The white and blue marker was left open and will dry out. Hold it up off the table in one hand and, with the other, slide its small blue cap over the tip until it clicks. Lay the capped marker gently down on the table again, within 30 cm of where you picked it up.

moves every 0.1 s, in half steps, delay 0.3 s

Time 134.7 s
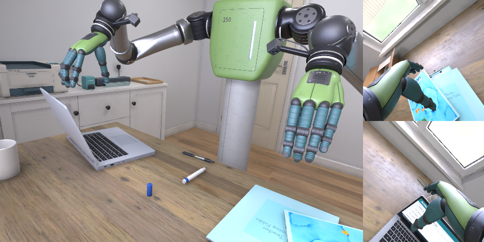C517 R437526416500600501446501416096t515488623i521606624m504606625r487607622l472604602e440508516 L555538353500600500554500584096t515512623i521394624m504394625r487393622l472396602e641523404

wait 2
Li501500500r500511501l500502501
Li502500500m501500500r500542494l502524507
Li502500500m502500500r502563467l506554496
Lr503551448l507561468
Ll505539455
Ll501511465
Ll500500486
Lr500499495l500499493
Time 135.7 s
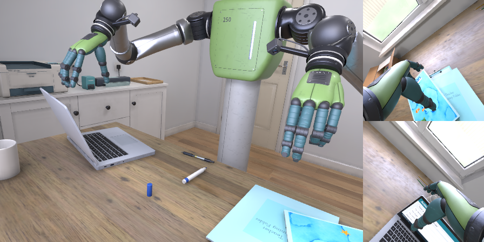C517 R437526416500600501446501416096t515488623i521606624m504606625r487607622l472604602e440508516 L555538353500600500554500584096t515512623i523394624m506394625r490460581l478459587e641523404

hold
Ri501500500r500489501l500498501
Ri502500500m501500500r500458494l502476507
Ri502500500m502500500r502437467l506446496
Rm502500500r503449447l507439468
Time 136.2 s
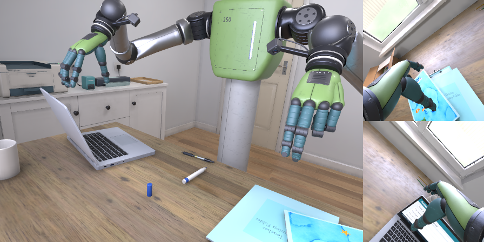C517 R437526416500600501446501416096t515488623i521606624m504606625r487604622l472604603e440508516 L555538353500600500554500584096t515512623i523394624m506394625r490460566l478461559e641523404

Rr502477457l505461455
Rl501489465
Rr500500496l500501484
Ri501498501r500501495 Li501502501
R508508495500494500500t500506501i500491501m500494500l501500497 L495506508500506500500t500494501i500509501m500506500
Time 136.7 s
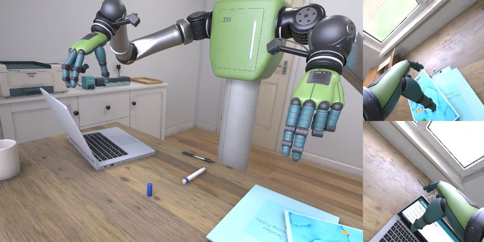C517 R437526416500600501446501416096t515488623i523606624m506606625r490540571l479538566e440508516 L555538353500600500554500584096t515512623i523394624m506394625r490460566l478461559e641523404

R517520489500486500500t500511501i500486501m500488500 L487514521500514500500t500489501i500514501m500512500
R529532484500480500500t500511501i500488500m500488500r500500499 L480520533500522500500t500489501i500512500m500512500
R539540479500474500500t500512500i500490500m500488500 L475526544500530500500t500488500i500510500m500512500
R544548475500468500500t500513500i500489500m500488500 L470532552500534500500t500487500i500511500m500512500
R546550473500466500500t500513500i500489500m500488500 L468534552500536500500t500488500i500511500m500512500
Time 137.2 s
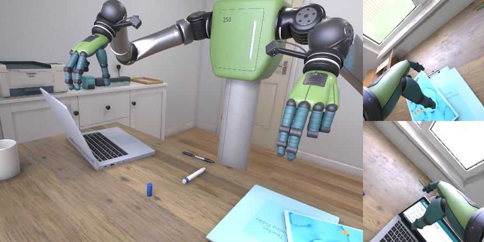C517 R439529415500600501452501412084t515496624i523594626m506598625r490541566l479539560e440510516 L553540356500600500560500580085t515504624i523406626m506402625r490460566l478461559e642524405

R546550473500468500500t500513500i500489500m500488500 L468534552500536500500t500487500i500511500m500512500
R548552473500466500500t500511500i500494500m500488500 L468534554500536500500t500489500i500506500m500512500
R548552473498466500500t500509500i500495500m500495500 L468532554500536502500t500491500i500505500m500505500
R546552473498466500500t500502500i500496500m500495500 L468532554500536502500t500498500i500504500m500505500
R548552473500466498500t500502500 L468534554500538500500t500498500
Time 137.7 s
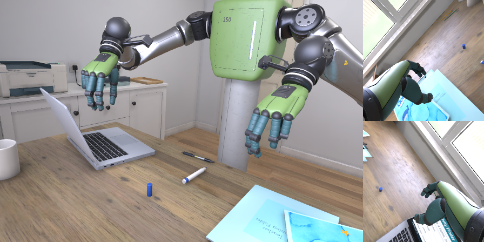C517 R452542408500600501481501402048t515515624i523577626m506579625r490540566l479539560e445515512 L544549371500600500583500556049t515486624i523423626m506421625r490460566l478461559e642527408

R546548473500468498500t500504499i500496499m500495499r500500499l500500499 L470534552500536500500t500498499i500503499m500503499r500500499
R546550473500466500500t500501500i500499500m500499500r500500499 L470532552500536500500t501490499i500505499m500505499r500500497l501499498
R546550473498466500500r500499500 L468532554502536500500t500499500i500501500m500501500r500501500l501500500
R542548475498468500500r500500501 L468532552502534500500t500495500i500502500m500502500r500500499l500500499
R541546477500468500500 L470534552500536502500t499504501i500497501m501497501r500500501l500500501
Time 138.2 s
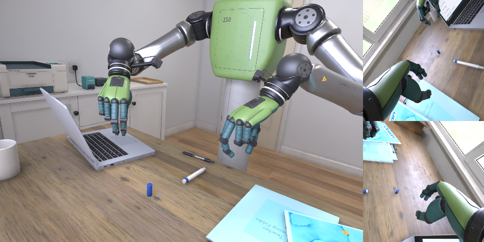C517 R465556400500600501513501401034t515522624i523571625m506571625r490540566l479539560e450520505 L536558386500600500597500524036t515479624i523428625m506428625r490460566l478461559e639530409

R541546477500466500500 L469532550500536502500i500498500l500500501
R539544479500466500500 L471532548500536500500m500498500r500500501
R533542482500466500500 L471534548500536500500
R531540482498468500500 L473534546500536500500
R525532484498472500500 L475532542500536500500
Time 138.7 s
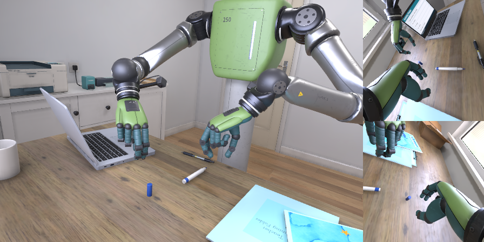C517 R477569393500600501544501410036t515521624i523572626m506572625r490540567l479539559e457523496 L527567400500600500599500490035t515478625i523428625m507428625r490460566l479461559e632534409

R519524489500478500500 L477532542500536500500
R512516493500486500500 L479532538500536500500
L478530536502536500500
R500502500500498500500 L482526527502530500500
L487520519500522500500
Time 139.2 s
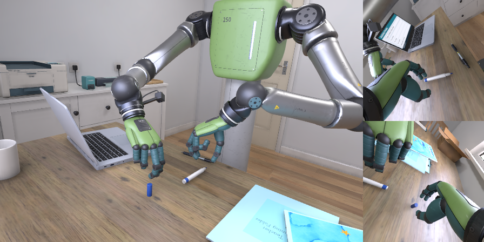C517 R484578389500600500566500425036t515521624i523572626m506572625r490540567l479539559e464523489 L520577413500600500588500453036t515478625i523428625m506428625r490460566l479461559e622537409

L495512512500514500500
L496506506500508500500
R500500500 L498502502
hold
hold
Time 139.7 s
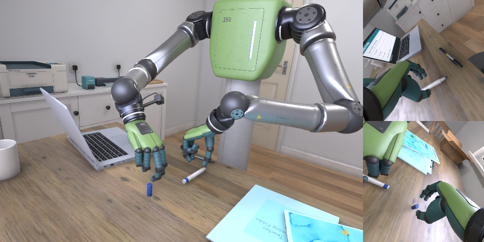C517 R484579389500600500567500426036t515521624i523572626m506572625r490540567l479539559e464523488 L517582418500600500578500438036t515478625i523428625m506428625r490460566l479461559e616538409

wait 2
R500518500t500504500i500496500m500497500 L500520502t500495499i500503500m500503500
R498536498t500505500i500494500m500495500 L500540502i500504500m500504500
R498542498t500505500m500495500 L500546500t500495500i500504500m500504500
R498536498i500498500m500499500r500500499 L500540500t501500500i500499500m501500500
R500528500t500507499i500496499m500497499r500500497l500501498 L502532500t501496500i500501500m500502500r500500499l500500499
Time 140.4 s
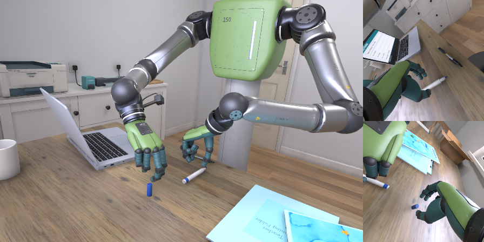C517 R484582389500600500567500426030t515524624i523569626m506569625r490540567l479539559e466525488 L517586418500600500578500437030t515475624i523430625m506430625r490460566l479461559e616539410

R502518500t500501500i500499500m500499500r500500499l500500501 L502522500t500499500i500502500r499500500l500500501
R500508500i500501500r500500501l500500501 L500510500t500498500i500501500m500501500l501500500
Ri500502500 Lt500493498i500503499m500503499r500499498l500500498
Lr500500497l501500497
Lt500493499
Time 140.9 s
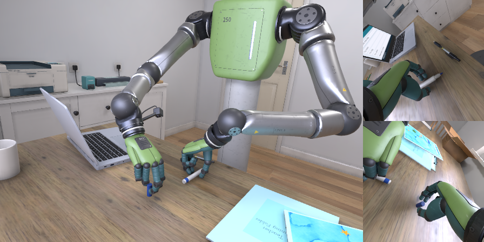C517 R484589389500600500567500426021t515529624i523565625m506566625r490540565l478539559e468526487 L517592418500600500578500437026t516473624i523432625m506433625r490460566l479461559e616541412

Lr500500497l501499497
L502502500r500500497
R500502500t500503500i500498500m500497500 L502498500i500501500m500501500l500500498
Rt500505500i500496500m500495500 Lt500498499i500502500r500499497l500500498
Rt500505500i500496500m500495500 L500498500m500501500
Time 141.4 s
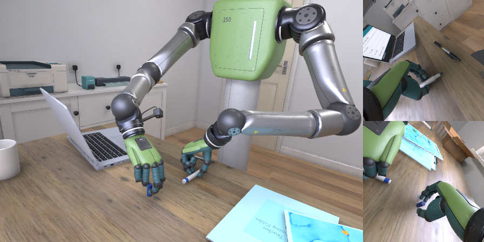C517 R484589389500600500567500426024t515527624i523566625m506566625r490540566l478539560e468526487 L517593418500600500578500437017t516467623i523434624m506435624r490460561l479460555e616541412

Rt500505500i500496500m500495500 Lt500498500m500501500r500499498l500499498
Rt500504500i500496500m500495500 Lt499504502i500498501m500500501r500501507l500501506
Rt500504500i500496500m500495500 Lt499502502i500501501m500503501
Rt500504500i500496500m500495500 Lt499500501i500502501
Rt500499500i500495500m500500499 Lt500496500i500504500m500504500
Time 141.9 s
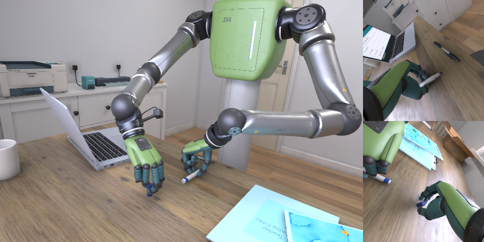C517 R484589389500600500567500426012t515533624i523562625m506560625r490540566l478539560e468526487 L517592418500600500578500437013t516465623i523436624m506437624r490459559l479460553e616541412

Ri500495500 Lt500496500i500505500m500505500
Rt500504499i500499500m500497499 Lt500501500i500505500m500502500
Rt501510497i500500499m500495499r500500498l501500499 Li500505500m500499500
Rt501508498r500500497l501500497 Lt500495499i500500499m500502499
Rt500507498 Lt501489497i500501499m500504498r500500498l501499498
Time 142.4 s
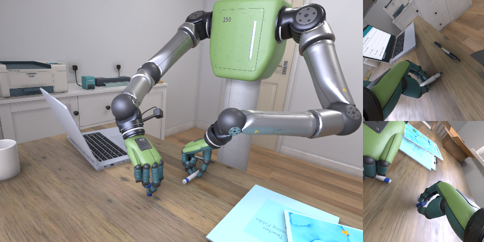C517 R484589389500600500567500426009t515533625i524556626m506558625r490540566l478539560e468526487 L517592418500600500578500437011t515466625i524440626m506440626r490460566l478461559e616541412

Ri499497499r500500497l500500497 Lr500500497
Rr500500497 Lt501492498l501500497
Rl500501498 Lt501494498i499503499r500500497l500500498
Rr500501498 Lr500500497l500500498
Rl500501499 Lr500500497l500500498
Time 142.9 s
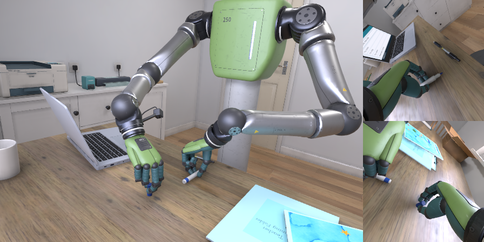C517 R484589389500600500567500426007t516535624i524557625m506557626r490540562l479539556e468526487 L517592418500600500578500437009t515464624i524440625m507440625r490460563l479460557e616541412

Rt500507498m500495498l500501499
R500498500r500501498 L500498500r500499498l500499498
R500484500 L500484500
R500468500l500500499 L500466498
R498452502496500498500e475486514 L497452492502492504500t500493498r500499498l500499499
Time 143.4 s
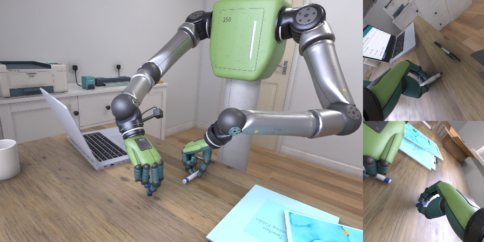C517 R484589389500600500567500426006t516535624i524557625m506557626r490541560l478541554e468526487 L517592418500600500578500437010t515465624i524440625m506441625r490460560l479460554e616541412

R499444508491500493500 L495446484504482506500
R495446516487500487500t500508498 L492458478507474508500
R496454522481500481500r500501499 L492474474507468510500
R494466524476500478500l501500499 L492482472507466510500
R494476524476500478500m500494497 L492484472505466512500
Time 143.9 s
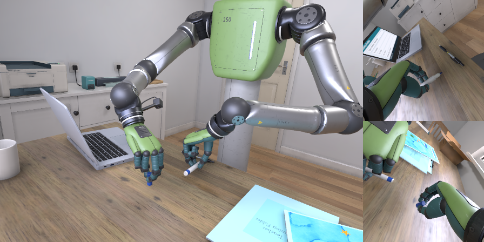C517 R483578390503600495567494426006t516535624i524557625m506557626r490542559l478541553e462525493 L516581416497600502583504445010t515465624i523440625m506441625r490459558l478459553e619539410

R494480524476498478500 L492484472505466512500
R494480524476498478500 L492484472507466510500
R494482524476500478500 L492482472507466510500
R494484524476500478500 L492484474505466512500e512516525
R494482524476500478500 L492484474505466512500e508518530
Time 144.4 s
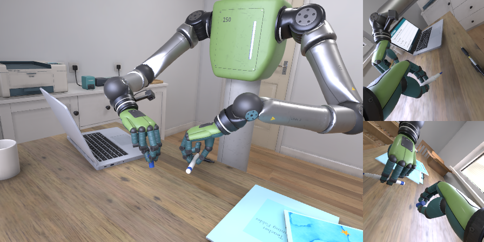C517 R483569396523594474563466431006t516535625i524557625m507556625r490542558l479541552e460533508 L513576408486599505595515474009t515465624i523440625m506441625r490459557l478459553e624541414

R494482524476500478500 L490484473507466512500
R496484522477500480500 L492484472507468510500
R496484522477500480500 L492484474505466510500
R496482524476500478500 L492482474505466510500
R496482522476498478500 L492484474505466510500
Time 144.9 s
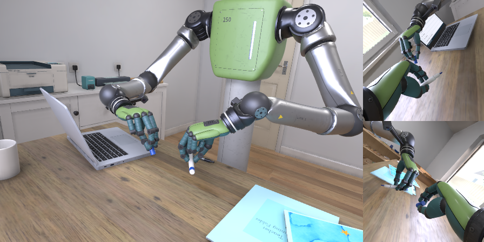C517 R481563402541579454553439441006t516535625i524557625m507556625r490542558l479541552e464541518 L510571401474596505596526507009t515465624i523440625m506441625r490459557l478459553e626545421

R495484520476498478500 L490484475505466512500
R496484522476500478500e525518512 L490484475507466512500
R501488516477500480500 L492484476507466510500
R506492506479500479500 L492484476505466510500
R516500493479500479500 L492486474505468510500
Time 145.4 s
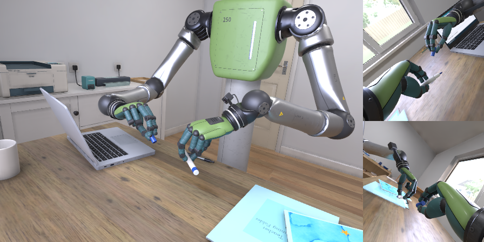C517 R481557408555557439538418458006t516535625i524557625m507556625r490542558l479541552e472547523 L507567394463593501586534539009t515465624i523440625m506441625r490459557l478459553e623551431

R521506485479500481500 L492486476505470510500
R521508479483500485500 L493490482504476506500
R519508481489498489500 L495492488502482504500
R513506487494498494500 L497494492500490504500
R508504493498500498500 L498498498500494502500
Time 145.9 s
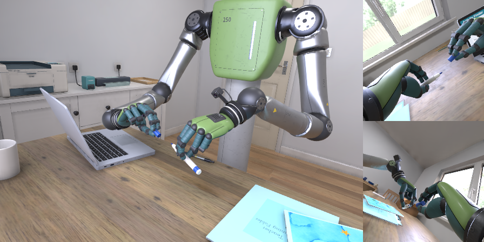C517 R484556406563532429521405477006t516535625i524557625m507556625r490542558l479541552e482551516 L505562387456589494567538564009t515465624i523440625m506441625r490459557l478459553e613557442

hold
hold
R500500500500500500500
hold
hold
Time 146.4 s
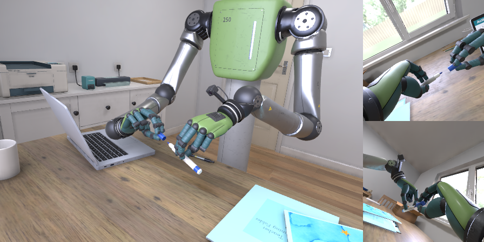C517 R487557404565526428518404481006t516535625i524557625m507556625r490542558l479541552e484551513 L504561385454589491561538569009t515465624i523440625m506441625r490459557l478459553e611558445

hold
R506502494
R509502485
R509502483
R509504485500498500500
R509504485
R511504485
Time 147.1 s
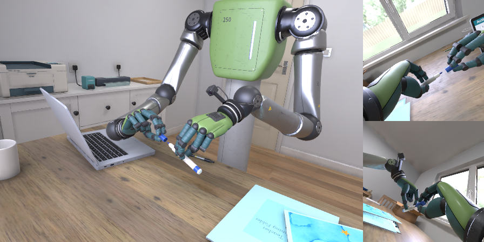C517 R488557401565526429518403481006t516535625i524557625m507556625r490542558l479541552e484551511 L504561385454589491561538569009t515465624i523440625m506441625r490459557l478459553e611558445

R513506487
R513506487
R511504487
R511504489
R508502493
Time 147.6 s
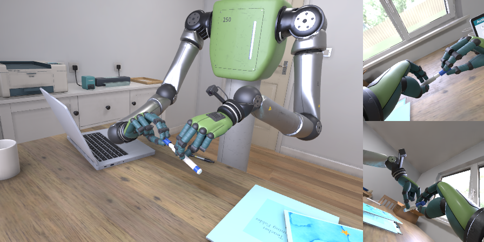C517 R491559398565526429518403481006t516535625i524557625m507556625r490542558l479541552e486550507 L504561385454589491561538569009t515465624i523440625m506441625r490459557l478459553e611558445

hold
hold
R504502496t500510497m499493497 Lt500492498i500504499m499505498r499499500
R507504491t501516495i499493498m499490495 Lt501485496i499507498m499508497
R511506489t502521492i498491497m499488494l500501500 Lt502480493i498510497m499510496l500500499
R511506489t502521492r499500499l500501499 L500500500m500510495r500499499
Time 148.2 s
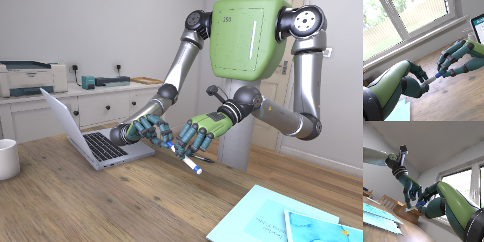C517 R493559396565526429518403481006t516535625i524557625m507556625r490542558l479541552e487549505 L504561385454589491561538569009t515465624i524440625m506441625r490459557l478459553e611558445

Lt503479492m500511495
Rr500501498 Lr500499499
Rr500501499 Lt504479492
R506502496 Lr500500499l500500499
Lt505476490i499511495m499512494
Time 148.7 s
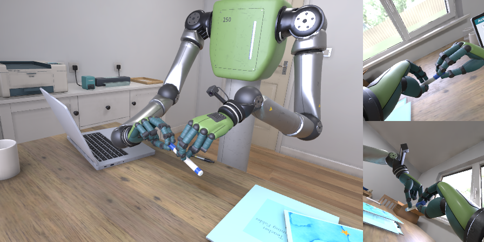C517 R494560394565526429518403481004t516536624i524557625m506555625r490543557l478542551e488549504 L505561385455589491561538569007t514464624i523441625m506442625r490457557l478459552e611558444

L493496509t505474489i499512495m499514494
L489494511t505473488i498513495m499514493
Lt506473488
hold
hold
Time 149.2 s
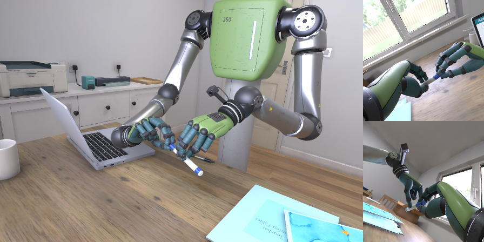C517 R494560394565526429518403481004t516536624i524557625m506555625r490543556l478542551e488549504 L504561385455589491561538569007t513464624i523442625m506442625r490457556l478459551e611558445

Rt500520492 L500500502
L506502498
L510504493
L509504489
hold
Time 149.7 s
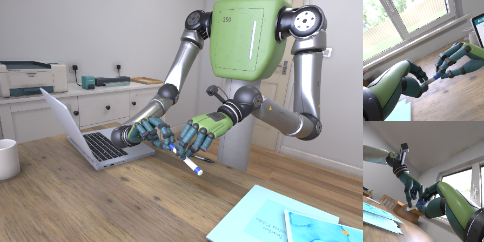C517 R494560394565526429518403481004t516537624i524557625m506555625r490543556l478542551e488549503 L505561384455589491561538569007t514463624i523442625m506442625r490457556l478459551e612558444

hold
hold
L504502496
L506502494
hold
Rt499519493m499488493
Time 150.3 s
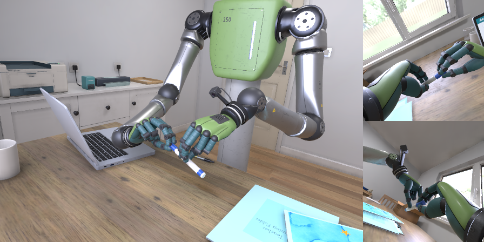C517 R495560394565526429518403481004t516537624i524557625m507556625r490543556l478542551e488549503 L506562383454589492561538569007t515463624i523442625m506442625r490457556l478459551e613557443

hold
hold
R494498506498502498500t499515495i499493498m499489495 Lt504478491i499510496m499511494
R489496513498504498500t499513496i499495498m499491495e493506519 Lt504483494i499508497m500509496
R485496515498504500500t499511497m499492496 Lt504486495i499506498m500508497
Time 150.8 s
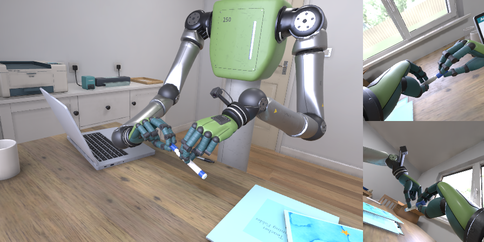C517 R495560394565526429518403481005t516536624i524557625m507555625r490543556l478542551e488549503 L507562382454589491561538569007t515463624i523442625m506442625r490457556l478459551e614557443

R487496515496504498500t499510497i499496498 Lt503488496i499506498m500507497
R487496513t499509497i499497499m499493497 Lt502489496i500505498m499506497
R489496511498504500500i500498499m500494497 Lt501490497m500505498
R493498509t499509497 Lt501491497
R498500504t499508498m500495498 Li499504499m500504499
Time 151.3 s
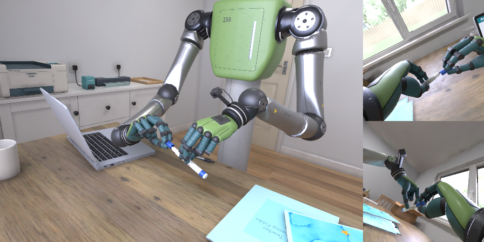C517 R492559397563524426516403483005t515535625i524557625m506555625r490543556l478542551e487550507 L507562382454589492561538569008t516464624i523441625m506442625r490457556l478459551e614557443

Ri499498500 Lt500491498m499504498
Rt500508498 Lt500492498
hold
Ll501500501
Rr500500501 Lr500500501
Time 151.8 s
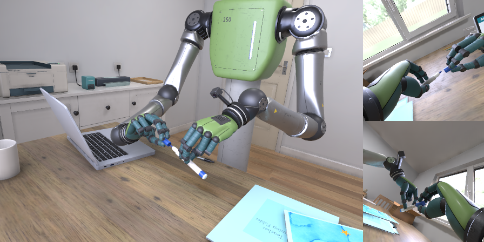C517 R490559398562523425516403483006t515535625i524557625m506556625r490543556l478542551e487551509 L507562382454589491561538569009t516465625i524440625m506442625r490457556l478459551e614557443

hold
Lm500503499
hold
hold
R500498496502494500500
R499498490506488500500
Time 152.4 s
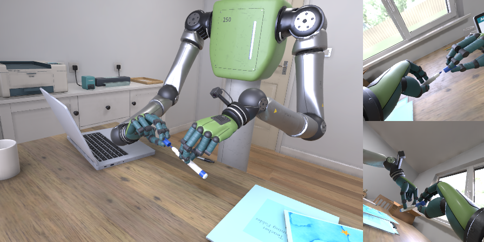C517 R490559398562523425516403483006t515535625i524557626m506556625r490543557l478542551e487551509 L507562382454589491561538569009t515465625i524441625m506442625r490457557l478459552e614557443

R499498488506486502500
R501500490506488502500
R507502489
R511504489
R511506489
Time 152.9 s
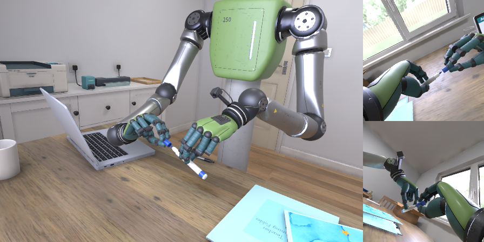C517 R491558397569527432518404480006t515535625i524557626m506556625r490543557l478542551e484547504 L507562382454589491561538569009t515465625i524441625m506442625r490457557l478459552e614557443

R511506489
R511504489
R511504489
hold
hold
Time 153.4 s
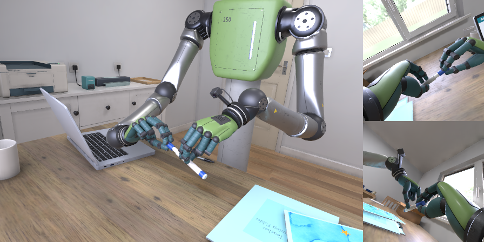C517 R494560394569527433518404480006t515535625i524557626m506556625r490543557l478542551e485546500 L507562382454589491561538569009t515465625i524441625m506442625r490457557l478459552e614557443

hold
hold
R506502496502500502500t500510497i499496499m500494497r500499500l500499501 Lt500490497m500505498r500500501l500500501
R509504491t501516494i499493497m500491495 Lt501483494i499507497m500508496
R511504489502502504500t502521492i498491496m499488494 Lt502478492i498510497m500510495
R511504491t502521492r500501499l500501499 L500500500r500500499l500500499
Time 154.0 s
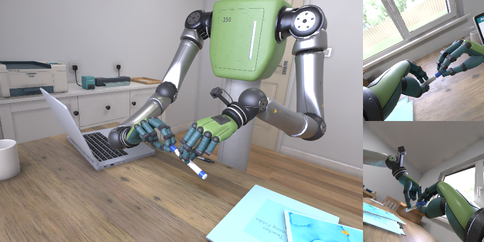C517 R495560393569527433518404480006t515535625i524557626m506556625r490543557l478542551e486546500 L507562382454589491561538569009t515465625i524441625m506442625r490457557l478459552e614557443

R510504495 Lm499510495r500500498
R506502496 Lt503479492i499510496
hold
hold
L493498509t504476490i498511496m500512494
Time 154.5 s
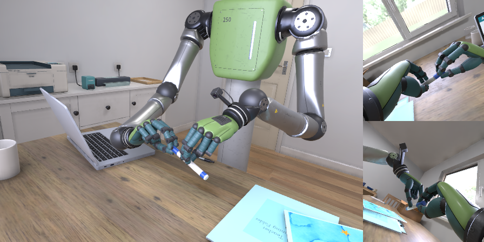C517 R497561391568530432520404478004t516536624i524557625m505554625r490543557l478542551e487546499 L507562382455589491561538569007t514464624i523441625m506442625r490457557l478459551e614557443

L491496511t505473488i498512495m500513493
L487494513
L487494515t505473488i498513495m499514493
Rt500520492i498491497m500491495 L489496513
hold
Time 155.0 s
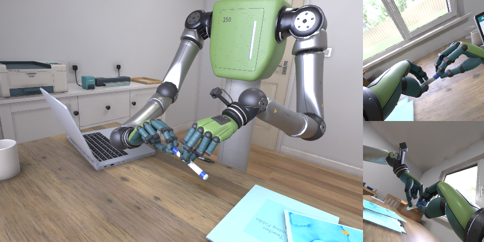C517 R496561391568530432520404478003t516536624i524557625m505553624r490543556l478542551e486546499 L507562382455589491561538569006t514463624i524442625m506442625r490457556l478459551e613558443

hold
L498500502
L508502493
L513506489
Rt498519493i497489496m501493497 L513508489
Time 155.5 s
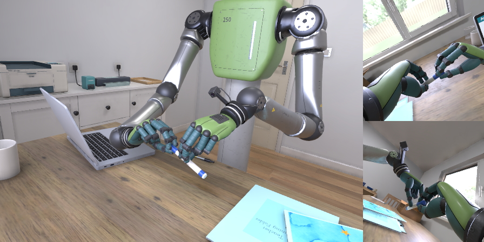C517 R496561391568530432520404478002t517537624i524558625m505552623r490543556l478542551e486546500 L506562383455589491561538569006t513463624i524442625m505442625r490457556l478459551e613558443

Rt497512496i498492497m501495498r500500499 L509506491
Rt498513495i498491496
Rt499516494i498489496m500494496
Rt500519493m499493496
Rt500515495i498491497m499494497 Lt503476489i497512495m500512494
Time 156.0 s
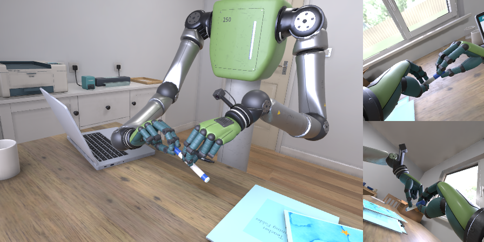C517 R497561390568530433520405478004t515537624i524558625m506553624r490543556l478542551e487546499 L509563381454589492562538569006t515463624i524442625m505443625r490457556l478459551e616557442

Rt500505499i499497499m500498499 Lt502480492i498510496m501510495
Rt500499500i500501500m501500500 Lt502483494i498509497m501508496
Rt500498500i500502500m501501500 Lt502485495i499507498m500507497
Ri500502500m500501500 Lt501486495
Rt500498499i500503499m500502499 Lt501487496i499506498m499506498
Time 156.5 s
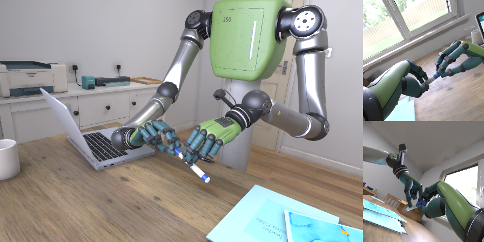C517 R497561390568530433520405478006t516536625i525559626m506555625r490543556l478542551e487546499 L509563381454589492562538569007t516464624i524441625m507443625r490457556l478459551e616557442

Rt500495500i500505500m500507500r500499502l500499501 Lt501488496
Ri499505500m500508500l500500503 Li499505498m500506497
Ri499502500r500498506l500499504 Lt501489496m500505497
Ri499500500r500499504l501497504
R498500502t500498500i500501500m500503500l501498505 Lt501489497
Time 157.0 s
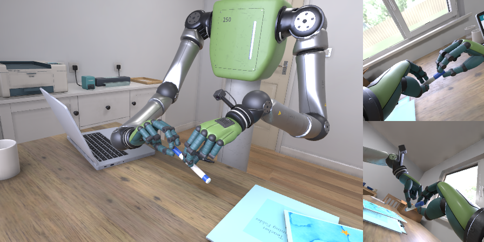C517 R497561391568530433520404478018t515530624i524565625m506562625r490542558l478541553e487546499 L509563380455589491561538569008t515464624i524441625m506442625r490457556l478459551e616557442

R489494513t500493500i500507500m500508500r500500502 Lm500505498
R474488526 L500500502
R461482539r500500502l501500502e473508542 L495508510502502494500
R451476545r500500502 L489518519501502486500
R443472552r500500502 L482526527501502480500
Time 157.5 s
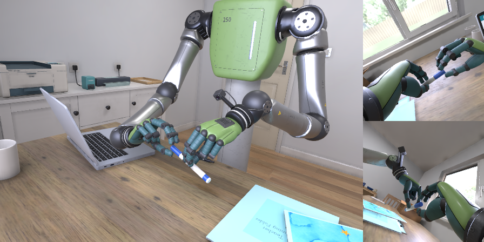C517 R494560394568530433520404478030t515524625i524570625m506570625r490541563l478539558e486547502 L509563381454589492561538569008t515465625i524441625m507442625r490457556l478459551e616557442

R440468554500500500500r500500502 L478532536502504476500
R441468550 L475538544502504470500
R445470546r500499501 L471544548502504468500e465496482
R456476537 L469544548504504468500e468490468
R466482526 L475548546504504468500e467488464
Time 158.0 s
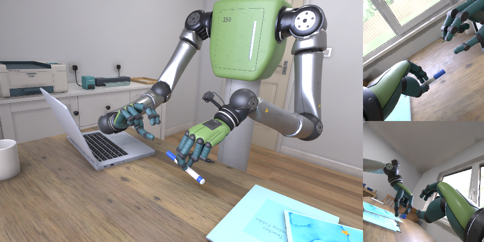C517 R479552407567530432520405478034t515522625i524572625m506572625r490541565l479539560e477548515 L505571389473596494570524567008t515464625i524441625m507442625r490457556l478459551e608558443

R481490515 L477552542502504472500e470488472
L482556531500504478500e478488471
L489546517501502488500e489492483
L495538508
L498526504502500498500
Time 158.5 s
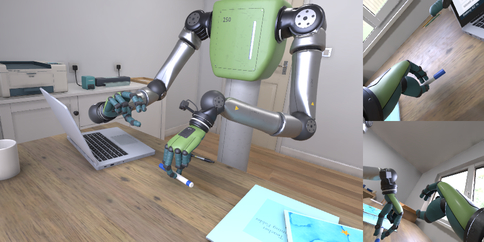C517 R472548413567530432520405478034t515522625i524572625m506572625r490540566l479539560e473547519 L499587401501600496576502565008t515464625i524441625m507442625r490457556l478459551e600555435

L500518502t501492497i499503499m499504498
L500508500t500497500i500501500m500501500
L500504500t500501500i500499500m500499500
Lt500501500i500498500m500498500
Lt500501500i500498500m500498500
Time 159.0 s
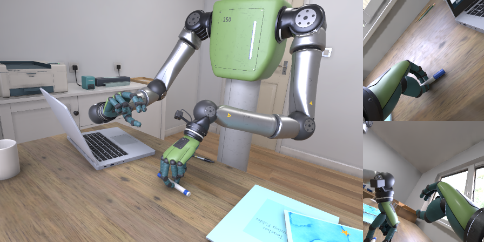C517 R472548413567530432520405478034t515522625i524572625m506572625r490540566l479539560e473547519 L499592402502600497576500565009t515465625i524441625m506442625r490457556l478459551e600555435

Lt500502500i500497500m500497500
Lt500506499i500494500m500495500r500501501l500501501
Lt501508499i500494500m500495500r500501504l501501504
Li500497500m500496500l501501503
Lt500504500r500501507l501501505
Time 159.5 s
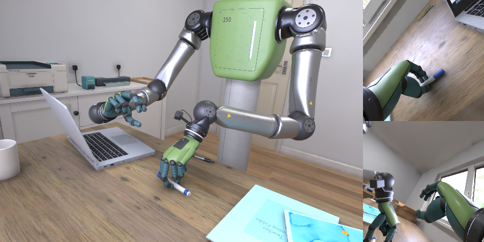C517 R472548413567530432520405478034t515522625i524572625m506572625r490540566l479539560e473547519 L498592402502600497576500565015t515468625i524437625m506438625r490458556l478459551e599555435

L500498500t500502500i500497500m500496500r500501505l500501504
L500488500t500504500i500493500m500494500r500501505l500501504
L500476500t500503500i500495500r500500502
L502460500
L508448499r500500501
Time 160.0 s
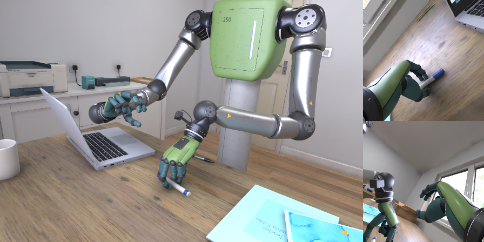C517 R472548413567530433520405478034t515522625i524572625m506572625r490540566l479539560e473547519 L499591402502600497576500565029t515476624i524431625m506431625r490460564l478461558e599555435

L516434501
L526426502l501500501
L532428506
L534432504500500500500
L528444504
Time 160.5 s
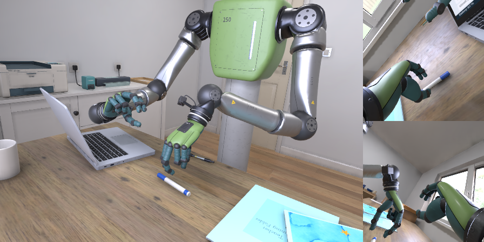C517 R472548413567530433520405478034t515522625i524572625m506572625r490540566l479539560e473547519 L502576402502600497576501565034t515478624i524429625m507429625r490460566l478461559e600554432

L522456502
L512478501
L504492500
hold
hold
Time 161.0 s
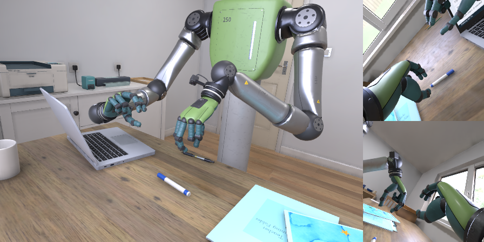C517 R472548413567530433520405478034t515522625i524572625m506572625r490540566l479539560e473547519 L509562403502600497576501565034t515478624i524429625m507429625r490460566l479461560e603553429

hold
hold
hold
hold
hold
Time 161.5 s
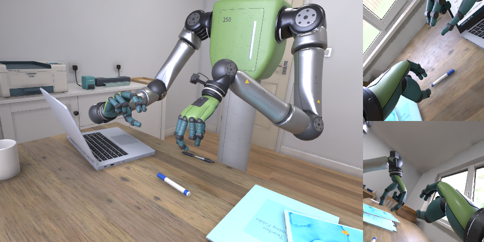C517 R472548413567530433520405478034t515522625i524572625m506572625r490540566l479539560e473547519 L509562403502600497576501565034t515478624i524429625m507429625r490460566l479461560e602552429

hold
hold
hold
hold
hold
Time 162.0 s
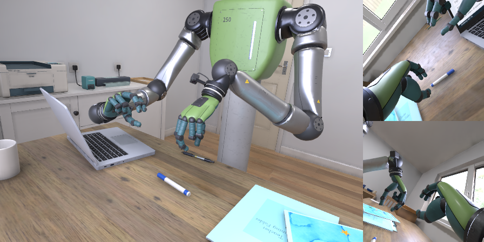C517 R472548413567530433520405478034t515522625i524572625m506572625r490540566l479539560e473547519 L509562403502600497576501565034t515478624i524429625m507429625r490460566l479461560e602552429

done
